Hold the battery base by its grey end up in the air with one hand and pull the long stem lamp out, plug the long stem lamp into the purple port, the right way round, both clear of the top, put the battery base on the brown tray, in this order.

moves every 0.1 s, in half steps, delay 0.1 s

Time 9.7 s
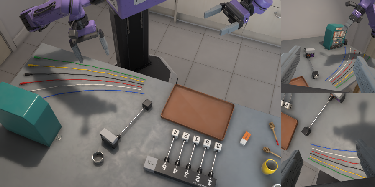C558 R451711421527590466404521480094e380712476 L562695448411507454454501589094e611657550

hold
R502508490499496501500
R501520475497490503500 L500500500
R504540451494482503500
R505556428491474505500
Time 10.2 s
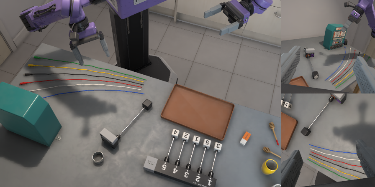C558 R451714417527590466405519475094e380713476 L562695448411507454454501589094e611657550

R505570414488468505500
R506576405488464505500
R506578403488462505500
R505578401487462506500
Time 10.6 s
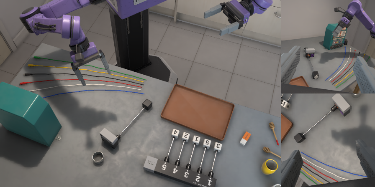C558 R452727402532589467412514454094e381712474 L562695448411507454454501589094e611657550

R505578401486462505500
R505578401486462505500
R506576403486464505500
R506576405487464506500
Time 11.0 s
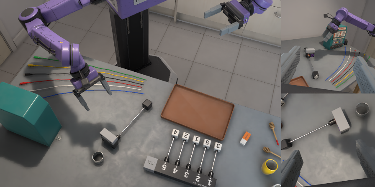C558 R454739386536588468423508436094e382708469 L562695448411507454454501589094e611657550

R505566417487468506500
R502552431488474505500
R501534453491484502500
hold
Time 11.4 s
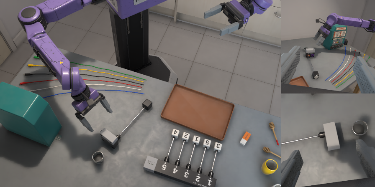C558 R455751372538587470437501422094e388698459 L562696448411507454454501589094e611657550

hold
hold
R500502500499500499466
R503518497
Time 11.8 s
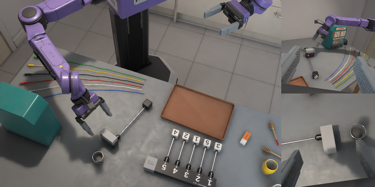C558 R455751371539587469438500422085e388698458 L562695448411507454454501589094e611657550

R504540496
R509562495
R510576493
R510574493500498500500
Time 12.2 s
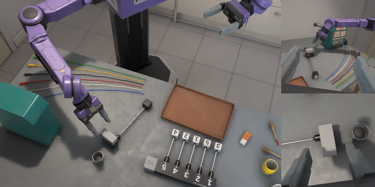C558 R456759370539587469438500422060e389697457 L562695448411507454454501589094e611657550

R507564493
R506550495
R503538497
R501522499
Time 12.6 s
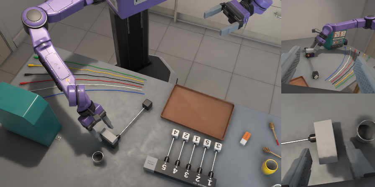C558 R457771369539587470438500421060e393694452 L562695448411507454454501589094e611657550

R501510499
hold
R500500500500500500460
R500498500500500500460
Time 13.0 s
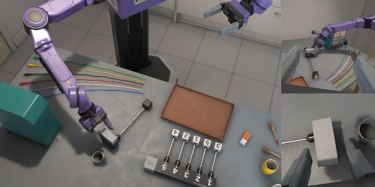C558 R457772369540587469438500421048e394694451 L562695448411507454454501589094e611657550

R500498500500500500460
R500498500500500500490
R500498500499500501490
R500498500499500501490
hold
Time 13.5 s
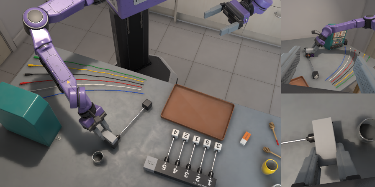C558 R457772369539587469438500421030e394694451 L562695448411507454454501589094e611657550

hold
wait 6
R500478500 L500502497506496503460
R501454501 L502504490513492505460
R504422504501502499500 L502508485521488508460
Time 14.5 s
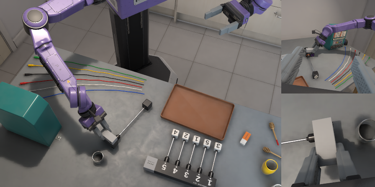C558 R457769368539587469438499421030e393694452 L562696447412507452452497588055e611657550

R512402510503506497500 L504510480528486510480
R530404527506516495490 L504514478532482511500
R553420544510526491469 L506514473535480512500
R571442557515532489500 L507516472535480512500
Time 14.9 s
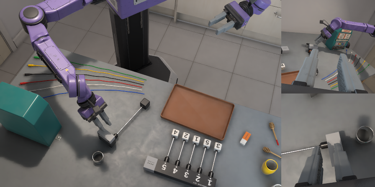C558 R460755371539586468434502425021e390695455 L563698444416510447446481582035e610655549

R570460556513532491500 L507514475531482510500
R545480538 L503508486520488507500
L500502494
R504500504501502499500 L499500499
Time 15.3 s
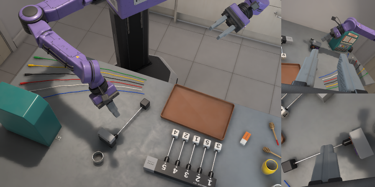C558 R471748379538587468423510437000e390695456 L564700440420515441440465572035e608653547

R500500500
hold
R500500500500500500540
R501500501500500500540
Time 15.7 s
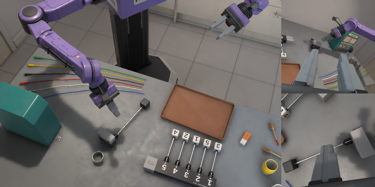C558 R471748380538587468423511437007e390694456 L563700440421515441440465572035e607653547

R500500500500500500540
R500500500500500500523
hold
hold
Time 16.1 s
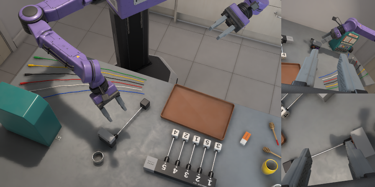C558 R471748380538587468423511438060e390694456 L563700440421515441440465572035e607653547

hold
R490504498499498501500
R478514493497492503500
R457528488496486504500
R439540480494480505500
R426548475491476505500
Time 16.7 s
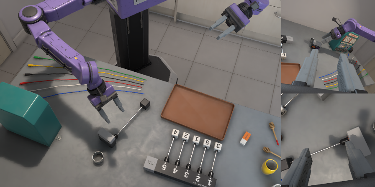C558 R467750379538587468425509434060e389696457 L564700440421515441440465572035e607653547

R421554472490474507500
R435558473491478508500
R459562473494484505500
R487560477496490504500
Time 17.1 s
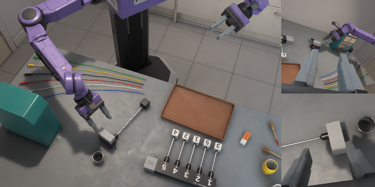C558 R454759374540587469435502424060e387700460 L563700440421515441440465572035e607653547

R505554479
R513542485
R513532488
R510522493
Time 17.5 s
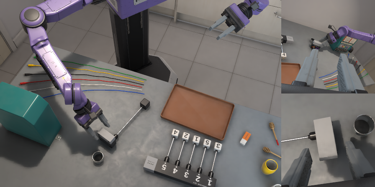C558 R454769370539587470439500421060e391696455 L563700440421515441440465572035e607653547

hold
hold
R500500500500500500460
R500500500500500500460
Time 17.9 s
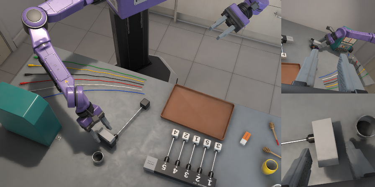C558 R455772369539587469439500421060e393694453 L563700440421515441440465572035e607653547

R501500499500500500460
R501500499500500500490
R500500500500500500490
R500500500500500500490
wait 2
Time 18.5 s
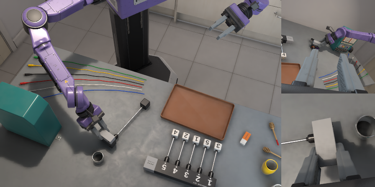C558 R455772369539587469439500421030e393694453 L563700440421515441440465572035e607653547

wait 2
R500480500
R501456501
R506422503501502499500
R512400510503506497500
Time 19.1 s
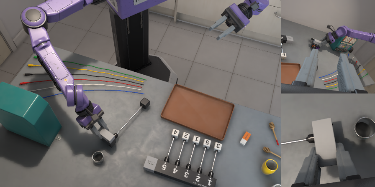C558 R455768369539587469439500421030e392694454 L563700440421515441440465572035e607653547

R531400526506516495500
R555414542509526492500
R574436557512534489500 L502502496506496503500
R582452563515538487500 L503506492513494505500
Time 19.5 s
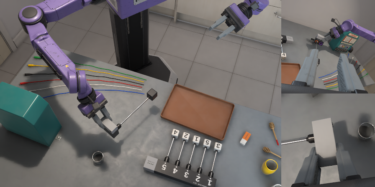C558 R463751375538587468429506430030e389697457 L563700440421515441440464571035e607653547

R586464568515538487500 L503510486521488508500
R585468569515538487500 L504512480527484508500
R585468569515538487500 L505514476531482510500
R583466568513538485500 L507514475534480510500
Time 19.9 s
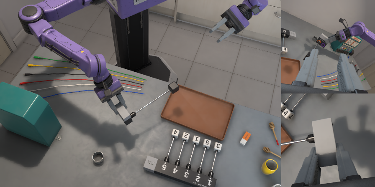C558 R478745387537587467415517450030e390693456 L564702436425520437437451560035e605651545

R585468566515538487500 L507514475535480512500
R585468566515540487500 L504516475535480512500
R585468569516540485500 L504518475535480512500
R585468569516540485500 L505518476535480512500
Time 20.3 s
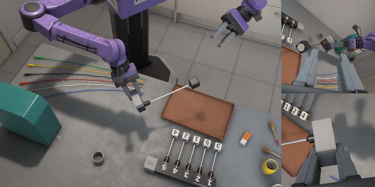C558 R492740399535587466407527475030e396684450 L565705432431528433435435540035e601648542

R585468569515538487500 L505516476535480512500
R585468569515538487500 L505516476533480513500
R586468568513538485500 L505516476533480513500
R585468569513538485500 L505516476535480512500
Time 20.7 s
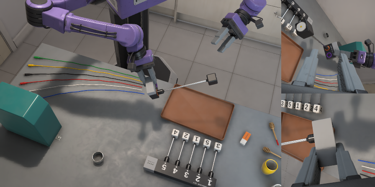C558 R505735410533588465406534497030e404676446 L566708428436536432437425520035e597646538

R583468568515538487500 L504516478535480512500
R583468568515540487500 L501518475535480512500
R582468566515538487500 L492526467532482511500
R579470563513536485500 L481532458527484508500
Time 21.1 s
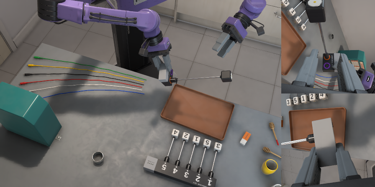C558 R522729423531589465413541526030e423664441 L566711423441547434443418493035e589644531

R567474553510530488500 L474534456518490505500
R550480541509524489500 L471530462e474516456
R529486525 L478518476e484512474
L488508490e492504488
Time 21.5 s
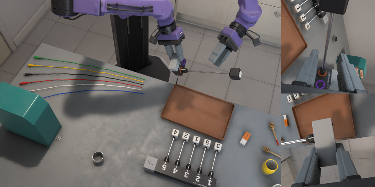C558 R532726431531589466420544542030e433660440 L562717416443551436445418484035e584646523

R503496503 Le499502499
hold
hold
hold
hold
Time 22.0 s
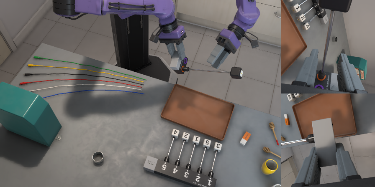C558 R532725431531589466421544542030e433660440 L561717415443551436445418484035e584647523

L492508491500498500496
L484516482
L473526470
L468528465
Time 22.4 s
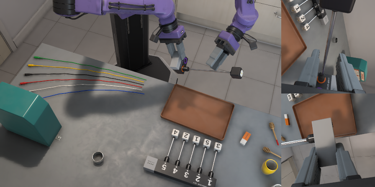C558 R532725431531589466421544542030e433660440 L559719413443551435445418484031e583649520

L469528466
L473524470
L480518478
L484514482
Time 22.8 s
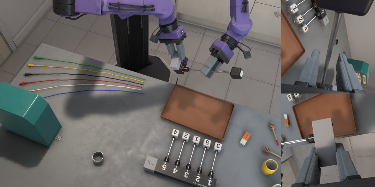C558 R532725431531589466421544542030e433660440 L554724407443551435445418484031e581653515

L491508490
hold
hold
L499500501500500500469
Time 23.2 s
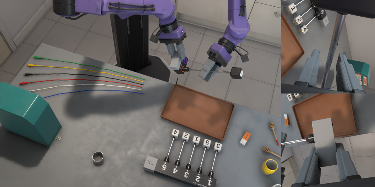C558 R532725431531589466421544542030e433660440 L553725405443551435445418484031e580654513

hold
hold
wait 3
L506494500499498499500
L511488498496498496500
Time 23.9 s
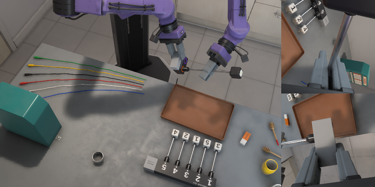C558 R532725431531589466421544542030e433660440 L553725405443551435445418483009e580654513

L516484496495496494500
L519482497495496494500
L520482495496496496500
L522482494496496496500
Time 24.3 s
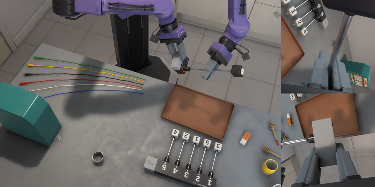C558 R533725431533588465421546541030e433660440 L554724405445551434444419484009e580653514

L523484493
L523484493
hold
hold
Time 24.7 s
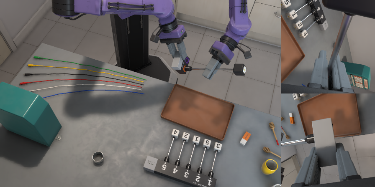C558 R532725431532588466421545542030e433660440 L557721404447551432443419484009e580652515

hold
hold
R499498501 L504502510503504503500
L509502519507506507500
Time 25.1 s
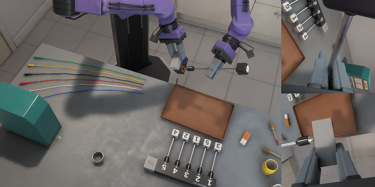C558 R532725431531589466421544542030e433660440 L558721404447551432443419484009e581652515

L511498527
L511492533
L506492533
L499496528e502482517
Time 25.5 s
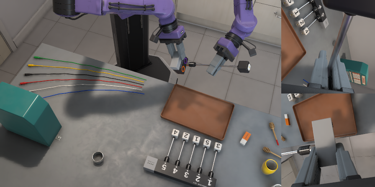C558 R532725431531589466421544542030e433660440 L560721409444551435445418484009e582651517

L495498518
hold
hold
hold
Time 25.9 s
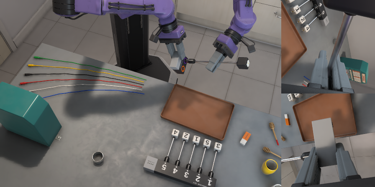C558 R532725431531589466421544542030e433660440 L559720412444551435445418484009e583649519

hold
L497500503
L493502504
L491504505
L488504505501500501500
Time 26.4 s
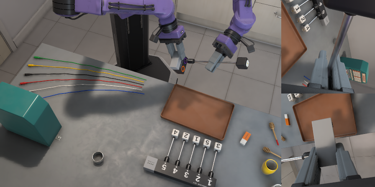C558 R532725431531589466421544542030e433660440 L558721412444551435445418484009e583649520

L487508506501500504500
L485512508
L484516509503500506500
L481520509503500506500
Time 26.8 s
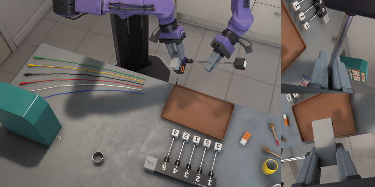C558 R531726432530589466420543543030e433660440 L557722413443550435446417483009e583649520

L477522510504502507500
L475524512504502507500
L475522512504502507500
L475522512
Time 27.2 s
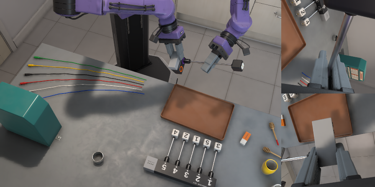C558 R531727432528591468419540543030e434659440 L555725414441549436450416482009e584651519

hold
L478514509
L483510505501500501500
L483510505
hold
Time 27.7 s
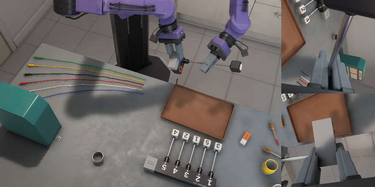C558 R530727432527591468419539543030e434659440 L554726415440548436451415481009e585651519

L486508505
L491500502500500497500
L499490499497500494500
L504484496496500493500
L507482496496500493500
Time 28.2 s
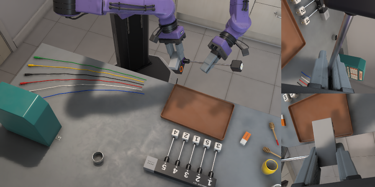C558 R531726432529590467420541543030e434659440 L555725414441549436450415482009e585651519

L509484495497500494500
L509488498499500496500
L506492497
L504494499
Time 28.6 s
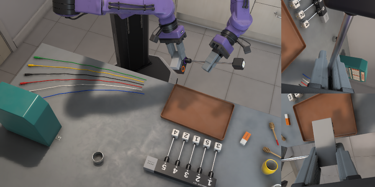C558 R532725431532589466421544542030e433660440 L556722413443550435447417483009e584649520

hold
hold
L499502501
L496506504503500503526
L496506504
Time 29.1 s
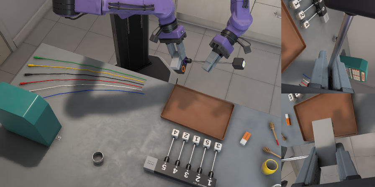C558 R532725431531589466421544542030e433660440 L556723414443550435447417483011e584649520

hold
L499502501
hold
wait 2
L511490512
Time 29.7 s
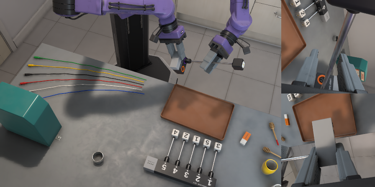C558 R532725431531589466421544542030e433660440 L555723414442550436447417482035e584650520

L522480524
L539466543497500500500
R500498500 L550456558e516466556
R499506493497498506500 L558448566490506498500e522466569
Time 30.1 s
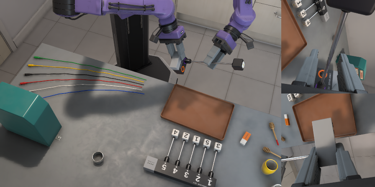C558 R532725431531589466421544542030e433660440 L560719418442550435447417483035e585647523

R496518484494494511500 L560444569483510494500
R496532471491488519500 L561444567476514492500
R493544460489484524500 L557448562474516489500
R492550453487482528500 L546458553476514492500
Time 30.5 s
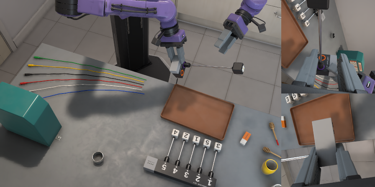C558 R531730427524590464414537535030e437659440 L571708432440544433443418497035e592641540

R491556449487480531500 L534468540480512493500
R490556447486480532500 L519480524
R490556447486480532500
R490556447484480533500 L503498503499502499500
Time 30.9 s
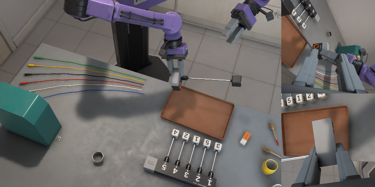C558 R530740419513591460406524524030e443660439 L576704437438540433441420507035e595641546

R491558449486480532500 L500500500
R492564450484480530500
R494568454486482526500
R494566470491488519500
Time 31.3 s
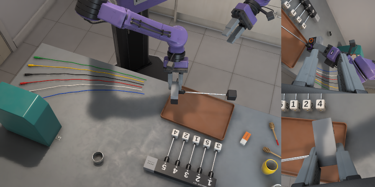C558 R528752408499588452400504509030e456663438 L576704437438541433440420507035e595641546

R498556486
R499534496
R499514501
hold
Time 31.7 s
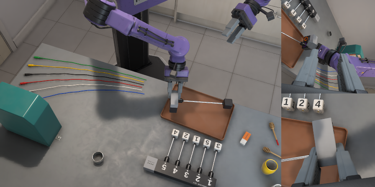C558 R528760406496587450400499507030e460666437 L576704437438541433440420507035e595641546

hold
R500498500
R500502500
R500514500
R500530500
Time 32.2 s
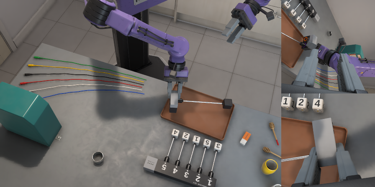C558 R528760406496587450400499507030e460667437 L576704437438540433440420507035e595641546

R499542499
R497548500500498500500
R497542500
R499534501
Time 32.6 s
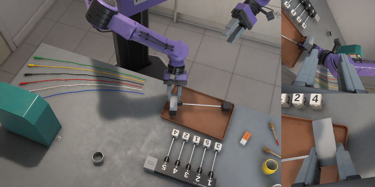C558 R528768406496587450400499506030e462671435 L576704437438540433440420507035e595641546

R499518501
hold
R499502501
hold
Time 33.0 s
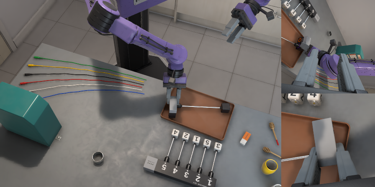C558 R528771406497587450400500506030e463673435 L576704437438540433440420507035e595641546

hold
R500498500500500500500
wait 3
R500500500500500500530
hold
hold
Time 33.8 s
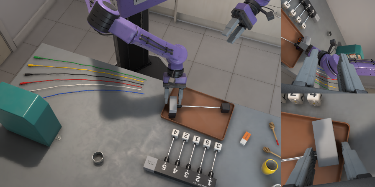C558 R528771406497587450400500506059e463673435 L576704437438540433440420507035e595641546

hold
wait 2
R500482506
R501460513
R500428521
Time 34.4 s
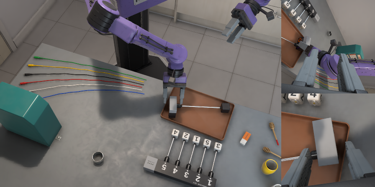C558 R528768407497587450400500506060e462671435 L576704437438540433440420507035e595641546

R501406528
R503392533
R503392533
R503406527
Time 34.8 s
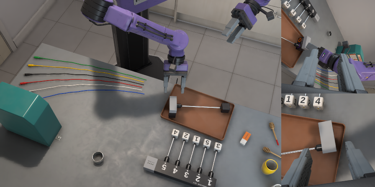C558 R528751412497586450400500506060e457661439 L576704437438540433440420507035e595641546

R500428521
R501458513
R500482506
hold
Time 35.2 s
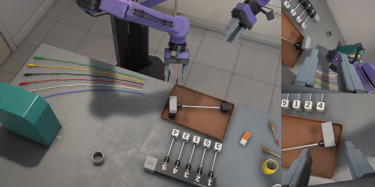C558 R528741415497587450400500506060e455656442 L576704437438540433440420507035e595641546

hold
hold
hold
hold
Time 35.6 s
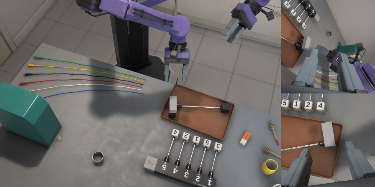C558 R528741415497587450400500506060e455656442 L576704437438540433440420507035e595641546

hold
hold
hold
hold
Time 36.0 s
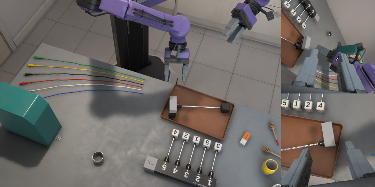C558 R528741415497587450400500506060e455656442 L576704437438540433440420507035e595641546

done
